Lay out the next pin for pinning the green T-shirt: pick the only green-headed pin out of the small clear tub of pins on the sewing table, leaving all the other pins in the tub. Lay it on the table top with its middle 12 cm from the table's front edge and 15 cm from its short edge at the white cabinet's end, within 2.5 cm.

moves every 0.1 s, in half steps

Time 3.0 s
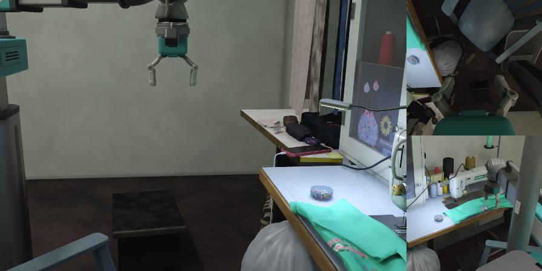C515 R487530470500600500400500490070e462481476

R500500500500500500497
R510500504498494498500
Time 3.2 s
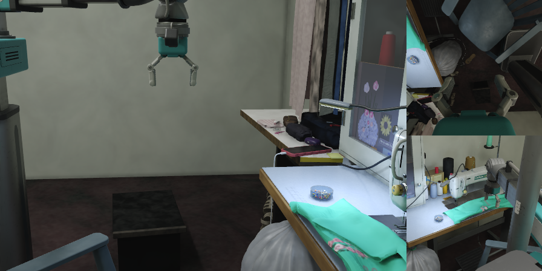C515 R487530470501600500401501490068e462481476

R523500508497484495492
R537500512495476493500
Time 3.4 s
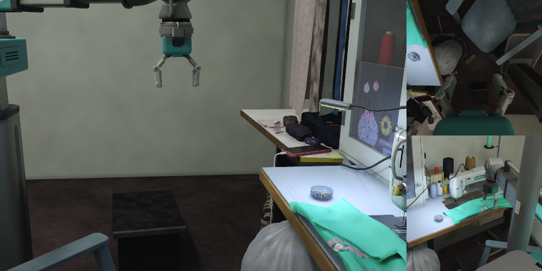C515 R490530471503600499402502482062e463481477

R546498513495470491493
R550498516494466489500
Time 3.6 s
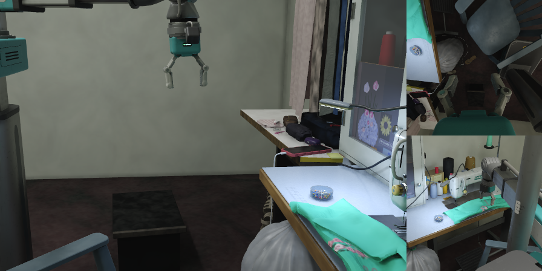C515 R495530473507600497405505471057e467481478

R552498516494464489493
R552498516493464491500
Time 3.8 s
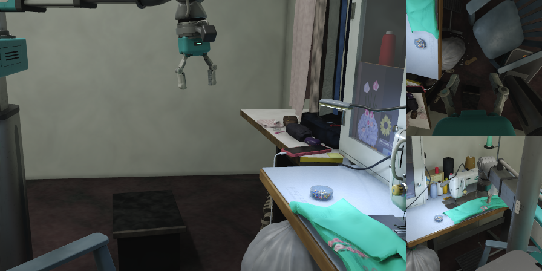C515 R501530475511599496410508458052e470481481

R554498517494464489493
R552498516494464489500
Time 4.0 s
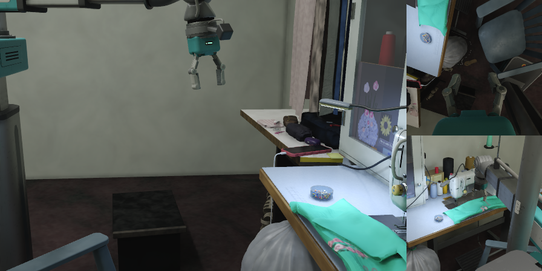C515 R507530476515599495417510446048e474481482

R552496518494466489493
R552496516494466489500
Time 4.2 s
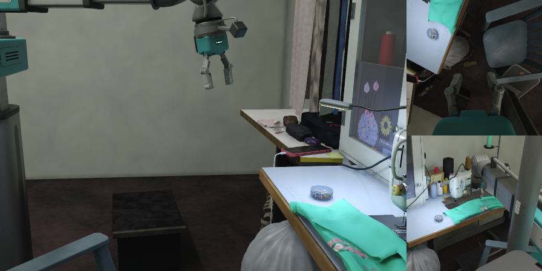C515 R512529478520598495425512435043e477481484

R552496516494466489493
R552494516494464489500
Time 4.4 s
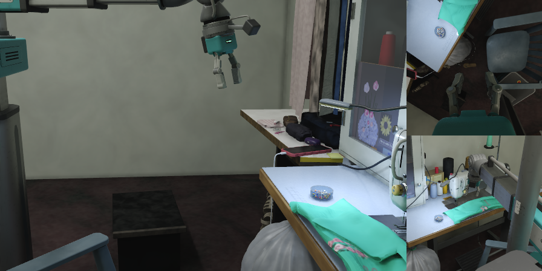C515 R518529480524597495434513426038e480481485

R552494518494464489493
R552494518494466489500
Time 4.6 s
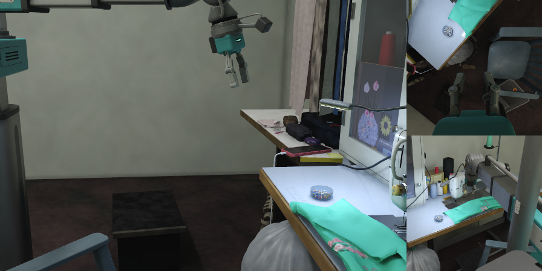C515 R524528482529596497445514417033e484481487

R552494516494466489493
R552494516494464489500
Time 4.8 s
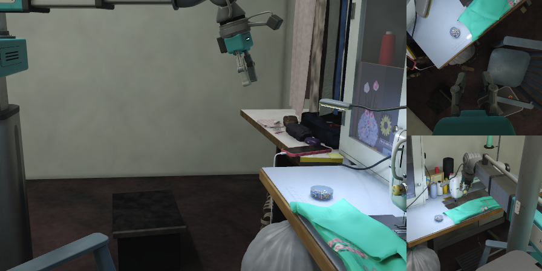C515 R529527484533594498457513411028e487481488

R552494516494464489494
R552494518494466489500
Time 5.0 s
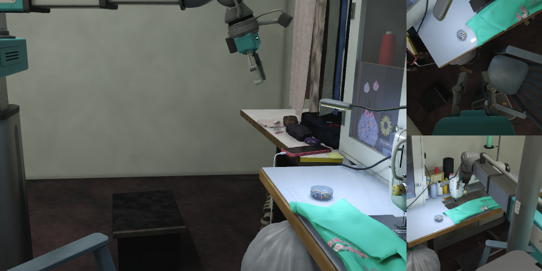C515 R535527486537593501470512405024e491481488

R552494518493466491494
R552492518494464489500
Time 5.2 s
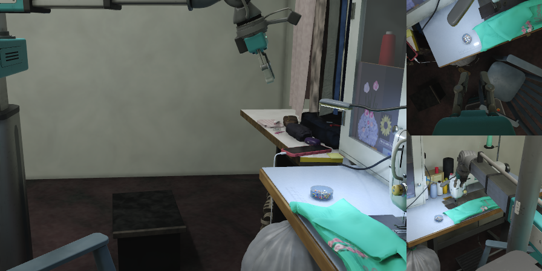C515 R541526488540592503483511402019e495482489

R552492516494464489493
R552492516494466489500
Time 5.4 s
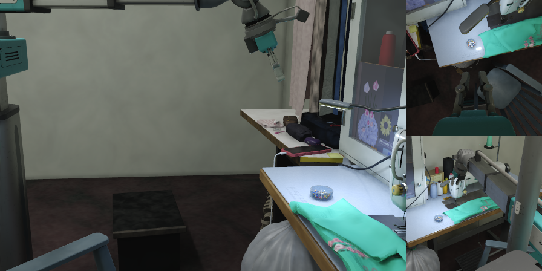C515 R546525490543590506497509400014e499482489

R552492518493466491493
R552492518494464489500
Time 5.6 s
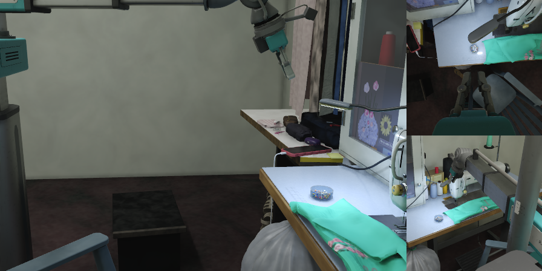C515 R552525492545589510510506401009e504481489

R550492518494464489497
R546492515493468491500
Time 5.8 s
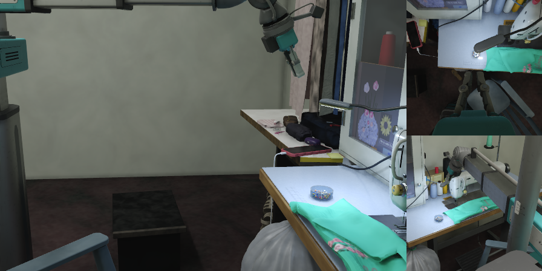C515 R557524494547587514523503403007e508481489

R541494513495474491500
R525496508497482493500
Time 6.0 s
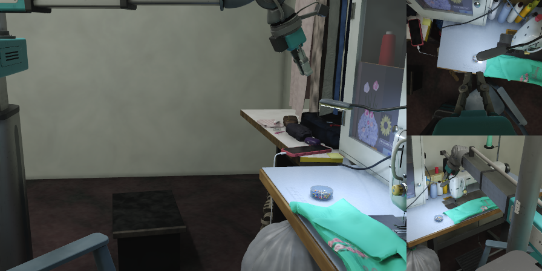C515 R561523495549586517532500405007e512481489

R510498504
hold
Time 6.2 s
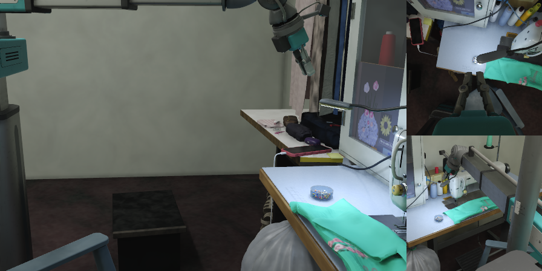C515 R562523495549586517533500406007e513481489

hold
hold
R500502498
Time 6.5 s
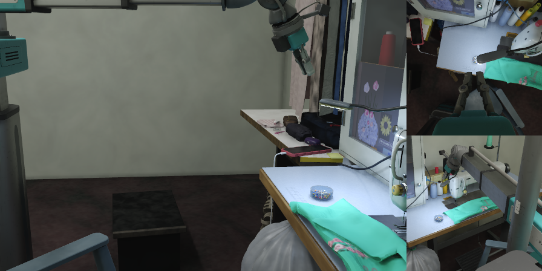C515 R562523495549586517533500406007e513481489

R500510498e500510498
R500520500e500520500
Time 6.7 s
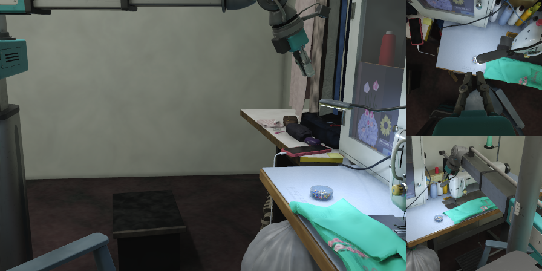C515 R562525495549586517533500406007e513482489

R500530500e500530500
R500538500e500538500
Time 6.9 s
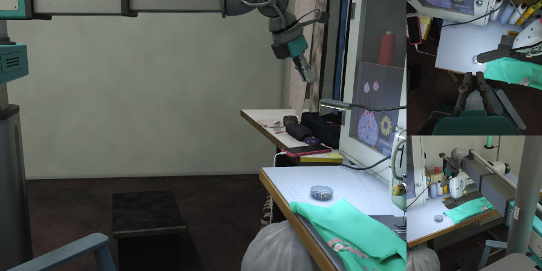C515 R562528495549586517533500406007e513485489

R500548500e502542500
R500556500e504544501
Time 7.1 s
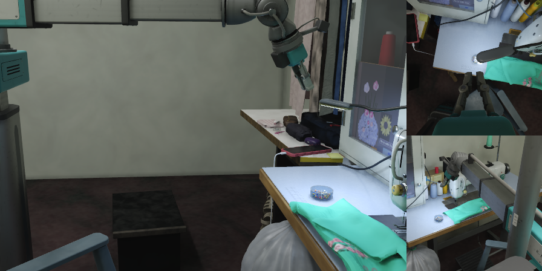C515 R562533495548586517533500406007e513490489

R500556500e504544501
R500556500e502544500
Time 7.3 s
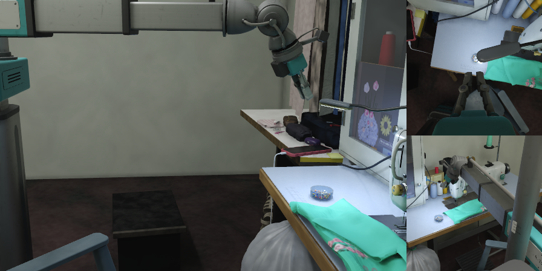C515 R562539495547586517533500406007e514495489

R498556500e502544500
R500554500e500544500
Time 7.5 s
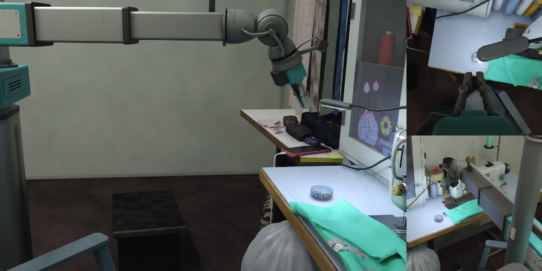C515 R562544495547587517533500406007e514500489

R500554500e500544500
R500554500e500544500
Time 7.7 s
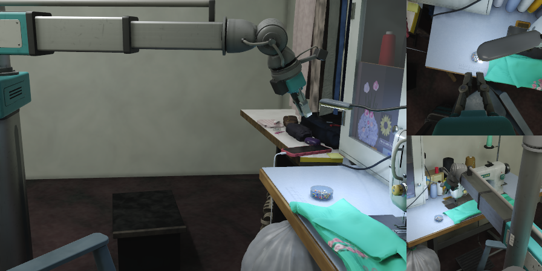C515 R562549495547587517533500406007e514505489

R500552500e500544500
R500552500e500544500
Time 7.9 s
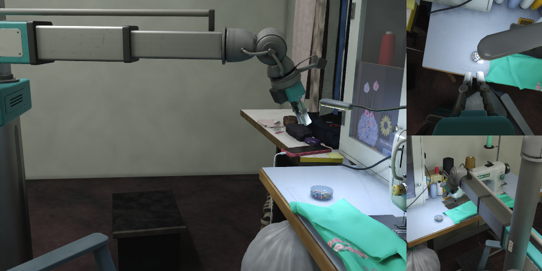C515 R562554495547586517533500406007e514510489

R500556500e502544500
R500554500e502544500
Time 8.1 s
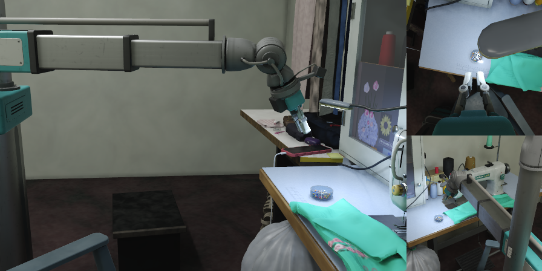C515 R562559495547587517533500406007e514515489

R500552500e500544500
R498554500e500544500
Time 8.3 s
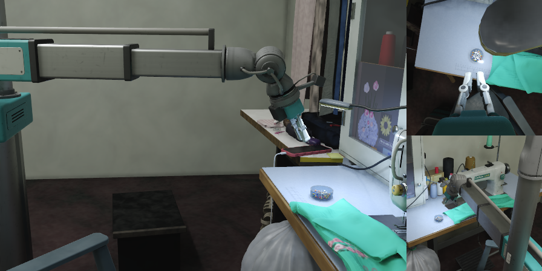C515 R562564495547586517533500406007e514520489

R500554500e502544500
R500552500e502544500
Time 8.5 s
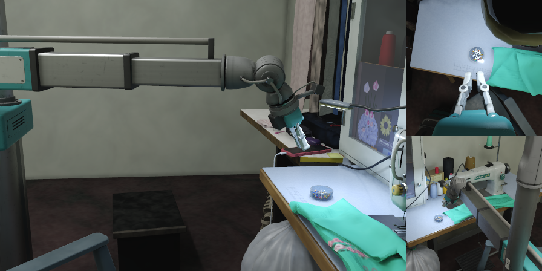C515 R562569495547587517533500406007e514525489

R500554500e502544500
R500554498e502544500
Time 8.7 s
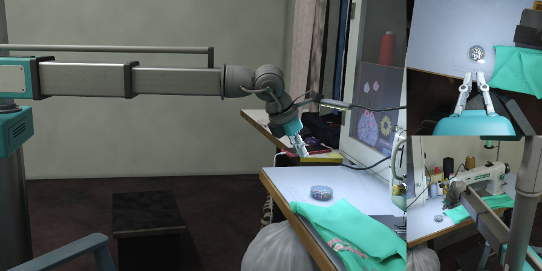C515 R562574495547587517533500406007e514530489

R500554498e502544498
R500548500e498544500
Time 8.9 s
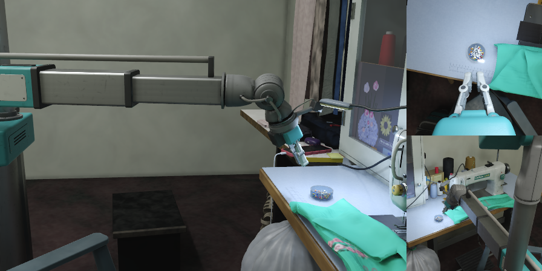C515 R562579495547586517533500406007e514535489

R500538500e494542499
R500526500e496528499
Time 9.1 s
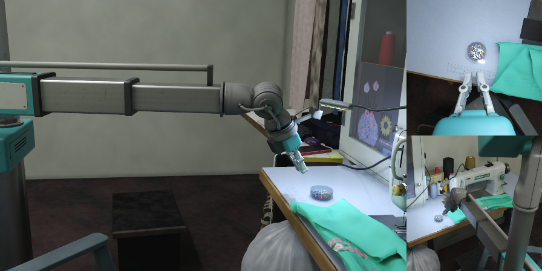C515 R562582495549586517533500406007e513540489

hold
hold
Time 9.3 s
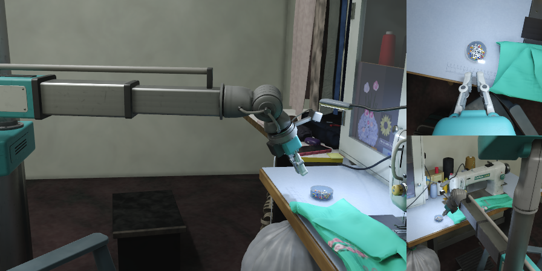C515 R562583495549586517533500406007e513541489

hold
R508500503
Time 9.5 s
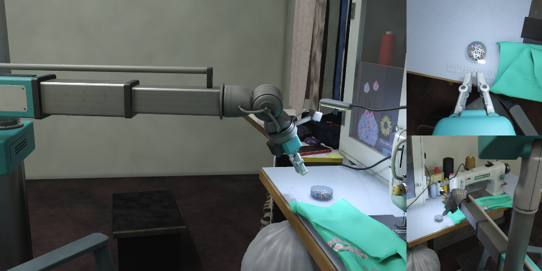C515 R562583495549586517533500406007e513541489

R519498505500502498500
R537496510501504496500
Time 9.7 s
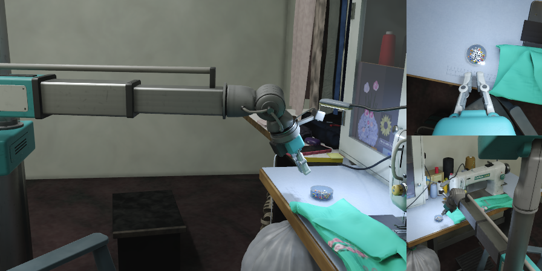C515 R565583496550585517532500405007e515541489

R548494514503504494500
R556494515503504492500
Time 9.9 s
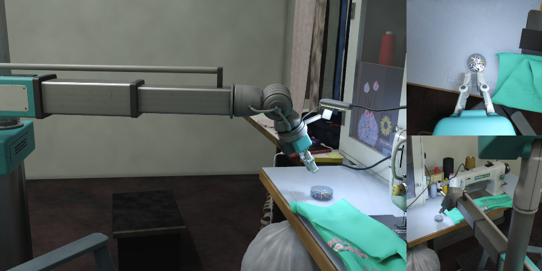C515 R570582497552584517531500405007e519541491

R554494515503504492500
R543494511
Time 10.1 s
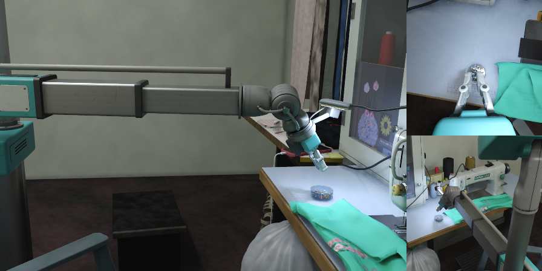C515 R575582499554583517530500404007e524541492

R527496506500502498500
R512498504
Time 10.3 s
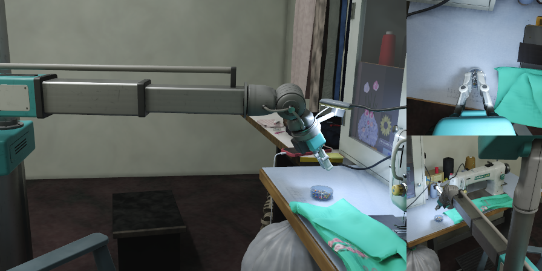C515 R579581499554582517529500404007e527541493

R502500502500500498500
hold
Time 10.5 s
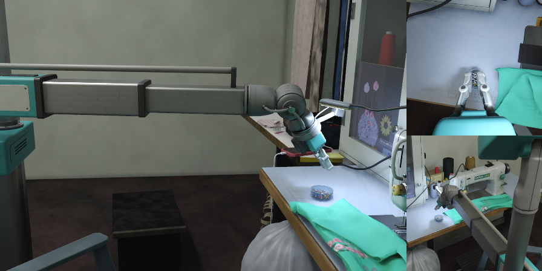C515 R578581500555582517529500404007e527541493

hold
hold
R500510500e500510500
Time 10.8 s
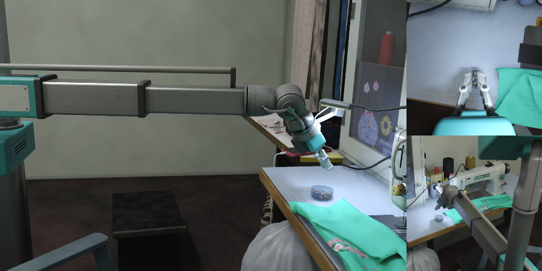C515 R578581500555582517529500404007e527541493

R500526500e500526500
R500542500e502538500
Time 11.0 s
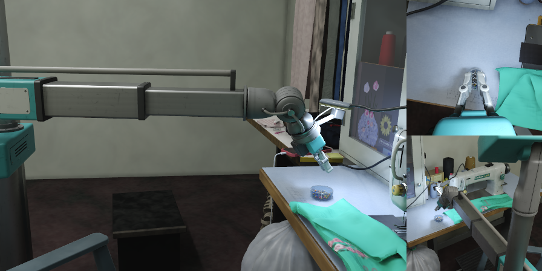C515 R578584500555582517529500404007e527544493

R500548500e502544500
R500546500e500546500
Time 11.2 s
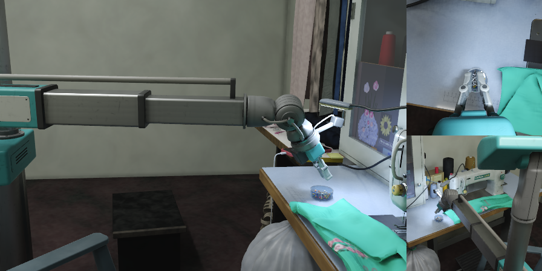C515 R578589500555582517529500404007e527549493

R500534500e500534500
hold
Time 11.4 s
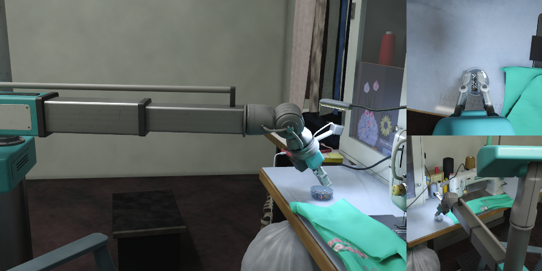C515 R579593500555582517529500404007e527553493

hold
hold
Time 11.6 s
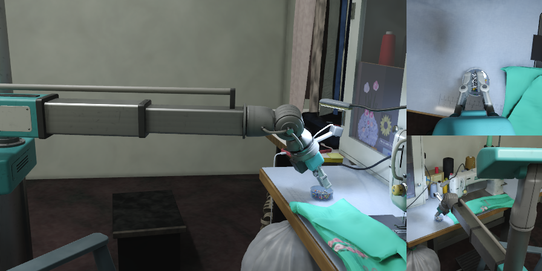C515 R578593500555582517529500404007e527553493

hold
hold
R500502500500500502500
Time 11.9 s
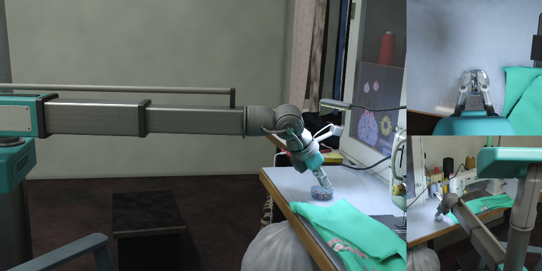C515 R578593500555582517529500404007e527553493

R500504500499500504500
R502506500497500506500
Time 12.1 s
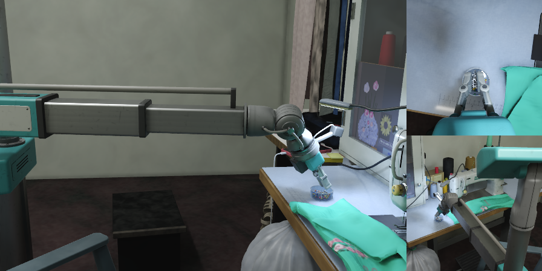C515 R578594500554583517529500404007e527553493

R502506500497500506500
R502506500499500506500
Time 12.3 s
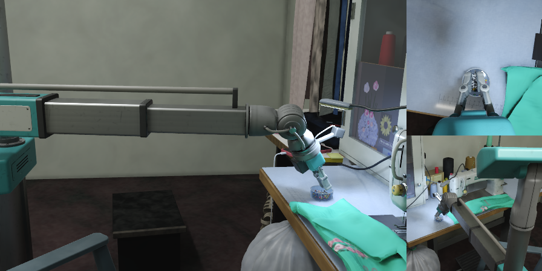C515 R579594500552584516529500404007e528553493

R500504500499500504500
hold
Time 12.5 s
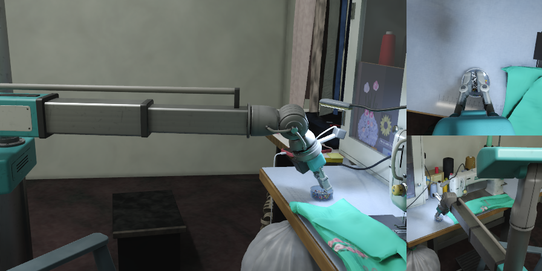C515 R579595500550585515529500404007e529553493

hold
hold
R500502498
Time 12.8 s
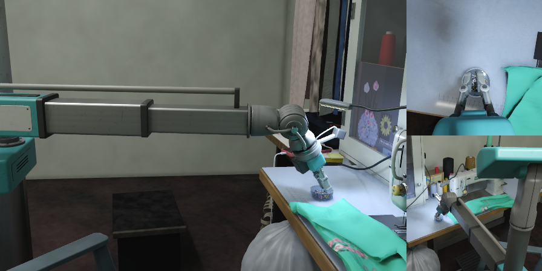C515 R579595500550585515529500404007e529553494

R498502498500500502493
hold
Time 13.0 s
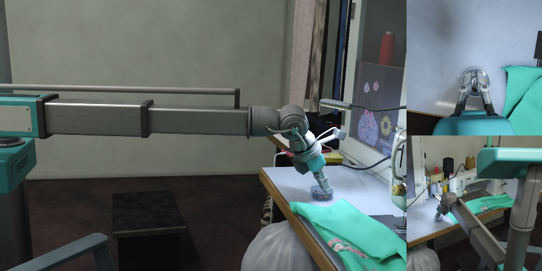C515 R579595499550585515529500404006e529553493

R500498500
hold
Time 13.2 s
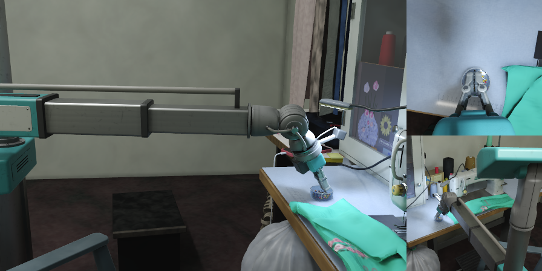C515 R579595499550585515529500404000e529553493

hold
hold
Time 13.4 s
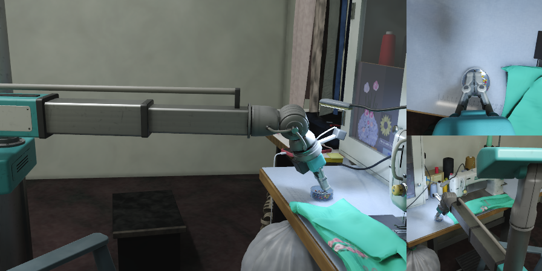C515 R579595499550585515529500404000e530553493

hold
hold
R500494500
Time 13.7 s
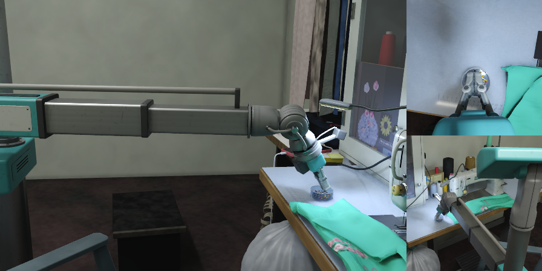C515 R579595499550585515529500404000e530553493

R500482500e498482502
R500466500e498468502
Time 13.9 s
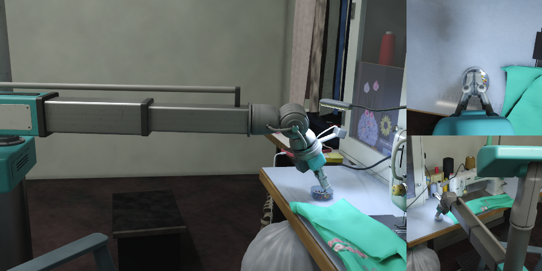C515 R579594499550586515529500404000e530552493

R500460500e498462500
R500466500e498468500
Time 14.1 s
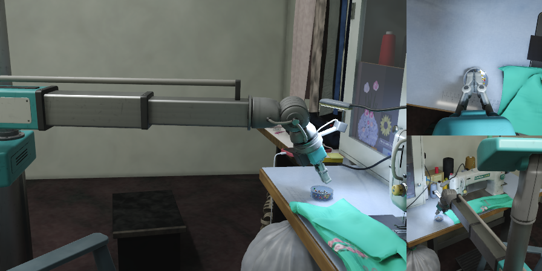C515 R579589500550586515529500404000e530547493

R500482500e498482500
hold
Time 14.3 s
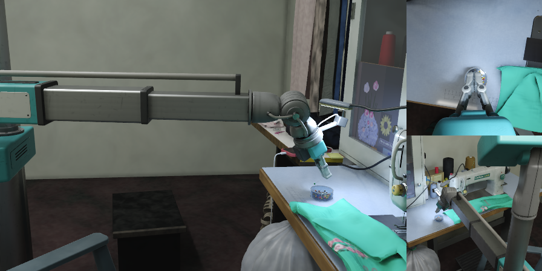C515 R579587500550586515529500404000e530545493

hold
R500500510
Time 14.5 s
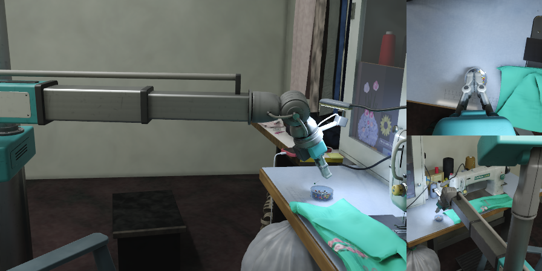C515 R579587500550586515529500404000e530545493

R502500523
R507500546
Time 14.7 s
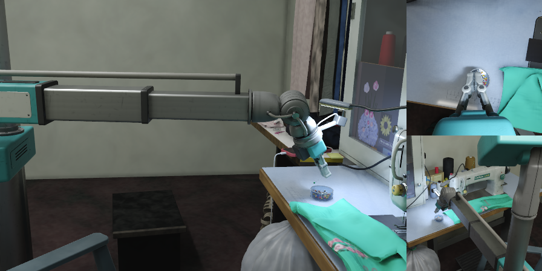C515 R579587502550586515529500404000e530545495

R510504562499502504500
R514512567496500514500
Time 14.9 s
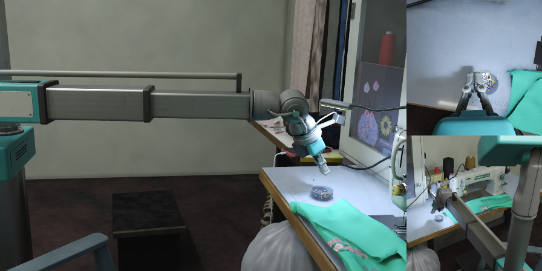C515 R580587508549586515529500404000e531545502

R517520559492500525500
R519524548491500531500
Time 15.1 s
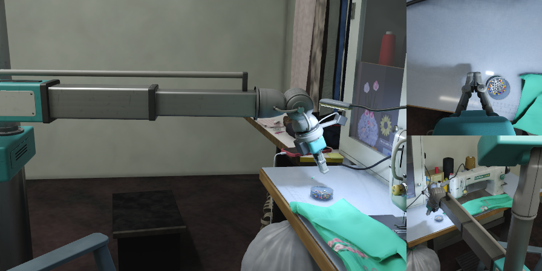C515 R582589515541590512529500404000e537545508

R516520537491500533500
R515516531490500535500
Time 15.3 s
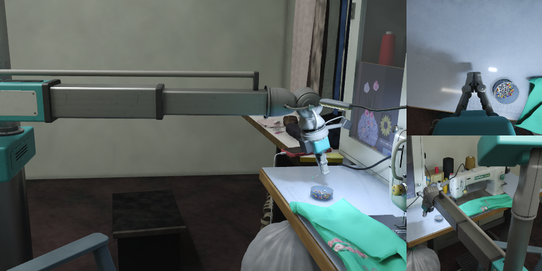C515 R584592519530595509529500404000e544545514

R514512527491500533500
R513510520492500527500
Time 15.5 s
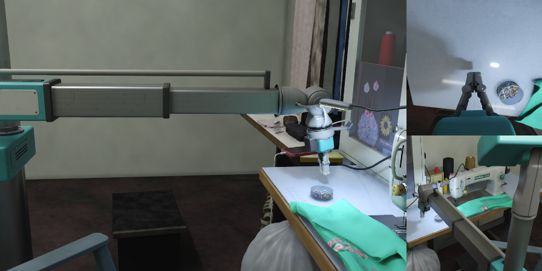C515 R585593522518598506529500404000e552545518

R508504515493500519500
hold
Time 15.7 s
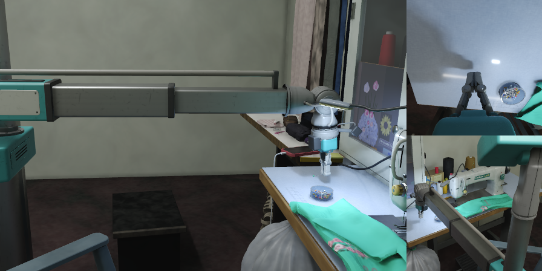C515 R586594524510599503529500404000e556545521

R500500502
R500500498
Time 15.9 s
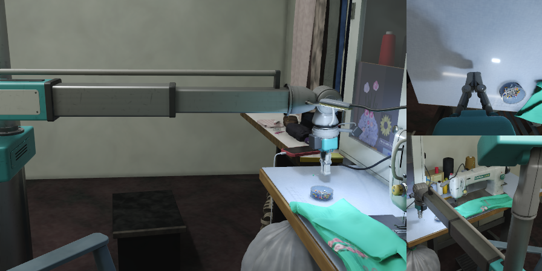C515 R586594524509600502529500404000e557545521

hold
hold
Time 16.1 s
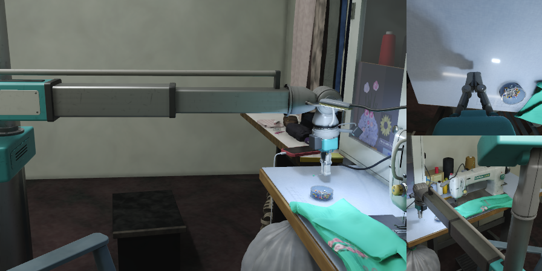C515 R586594524509600502529500404000e557545521

hold
R500504500
R500516500e502516500
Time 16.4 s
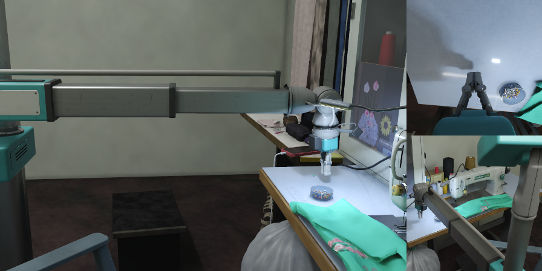C515 R586594524509600502529500404000e557546521

R500528500e502528500
R500530500e502530500
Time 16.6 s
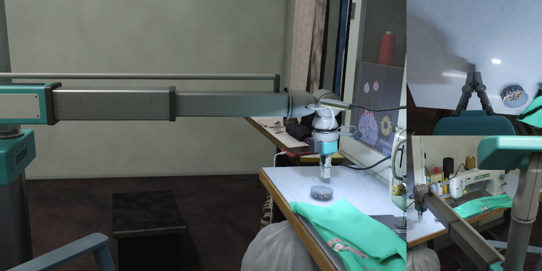C515 R586597524509600502529500404000e557549521

R500520500e502520500
hold
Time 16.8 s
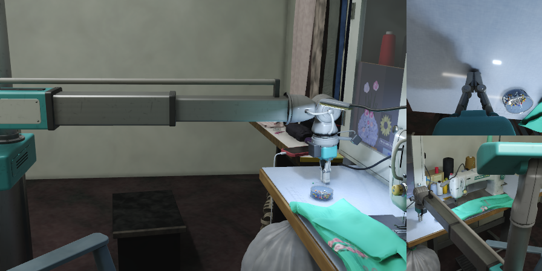C515 R586600524509600502529500404000e557551521

hold
R500498500500500500522
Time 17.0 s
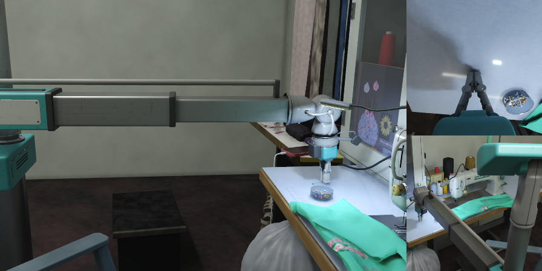C515 R586600524509600502529500404000e557551521

hold
hold
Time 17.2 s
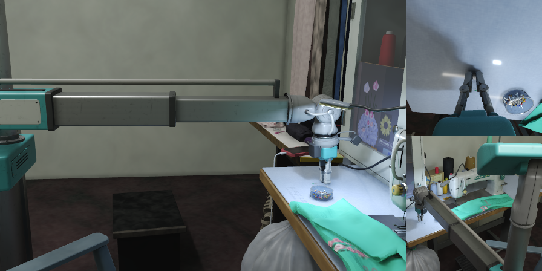C515 R586600524509600502529500404009e557551521

hold
hold
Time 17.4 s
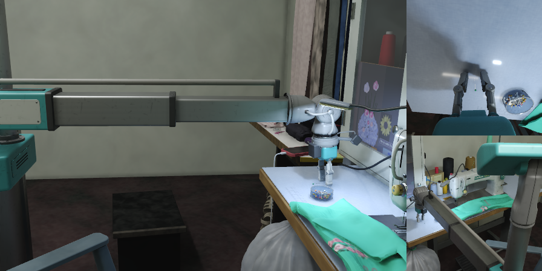C515 R586600524509600502529500404027e557551521

hold
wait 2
R500498500
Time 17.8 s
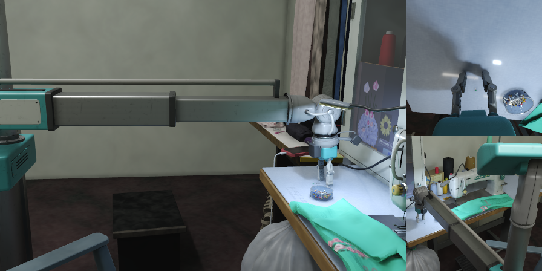C515 R586600524509600502529500404028e557551521

R500488500e502488498
R500472500e502472498
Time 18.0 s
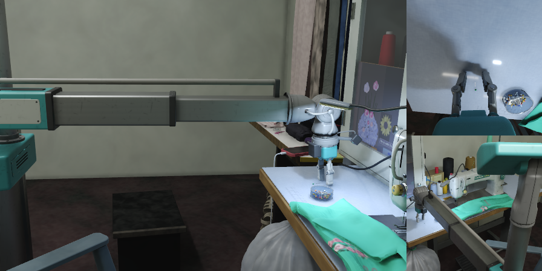C515 R586599524509600502529500404028e557550521

R500454500e500460498
R500446500e500456498
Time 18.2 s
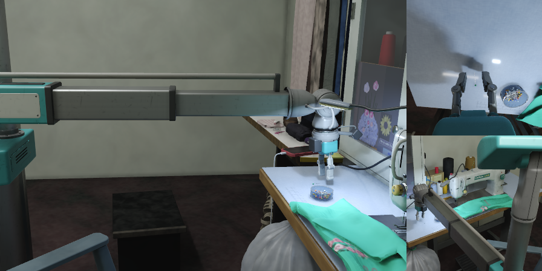C515 R586595524509600503529500404028e557546521

R500440500e498454498
R498444500e500456498
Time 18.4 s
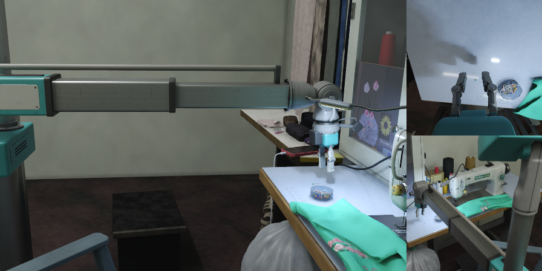C515 R586589524510599503529500404028e557541521

R498448500500500502500e500456498
R500462500e504462501
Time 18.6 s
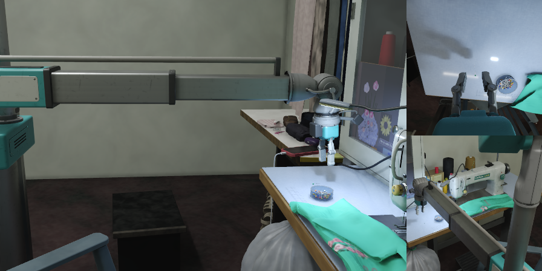C515 R586584524509600503529500404028e557536521

hold
hold
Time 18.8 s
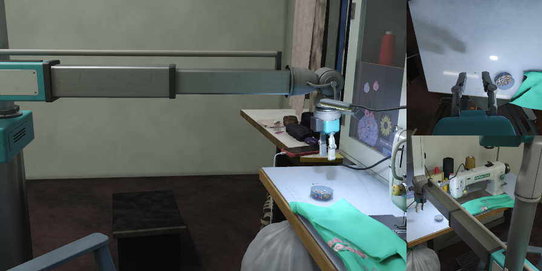C515 R586582524509600502529500404028e557533521

hold
hold
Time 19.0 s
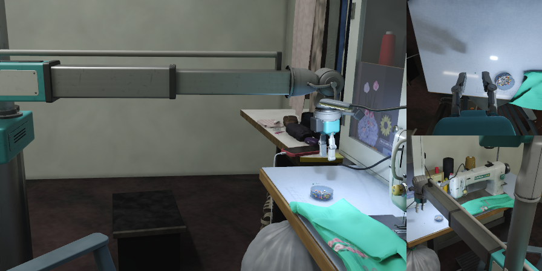C515 R586582524509600502529500404028e557534521

hold
hold
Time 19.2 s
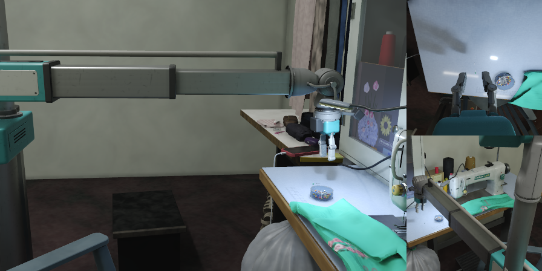C515 R586582524509600502529500404028e557534521

hold
hold
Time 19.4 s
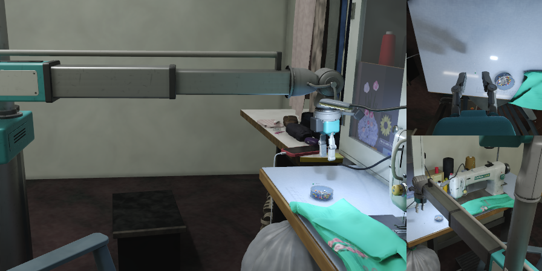C515 R586582524509600502529500404028e557534521

hold
hold
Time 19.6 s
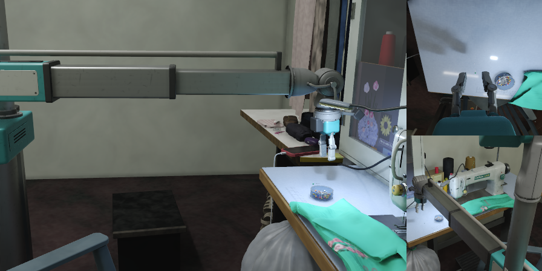C515 R586582524509600502529500404028e557534521

done
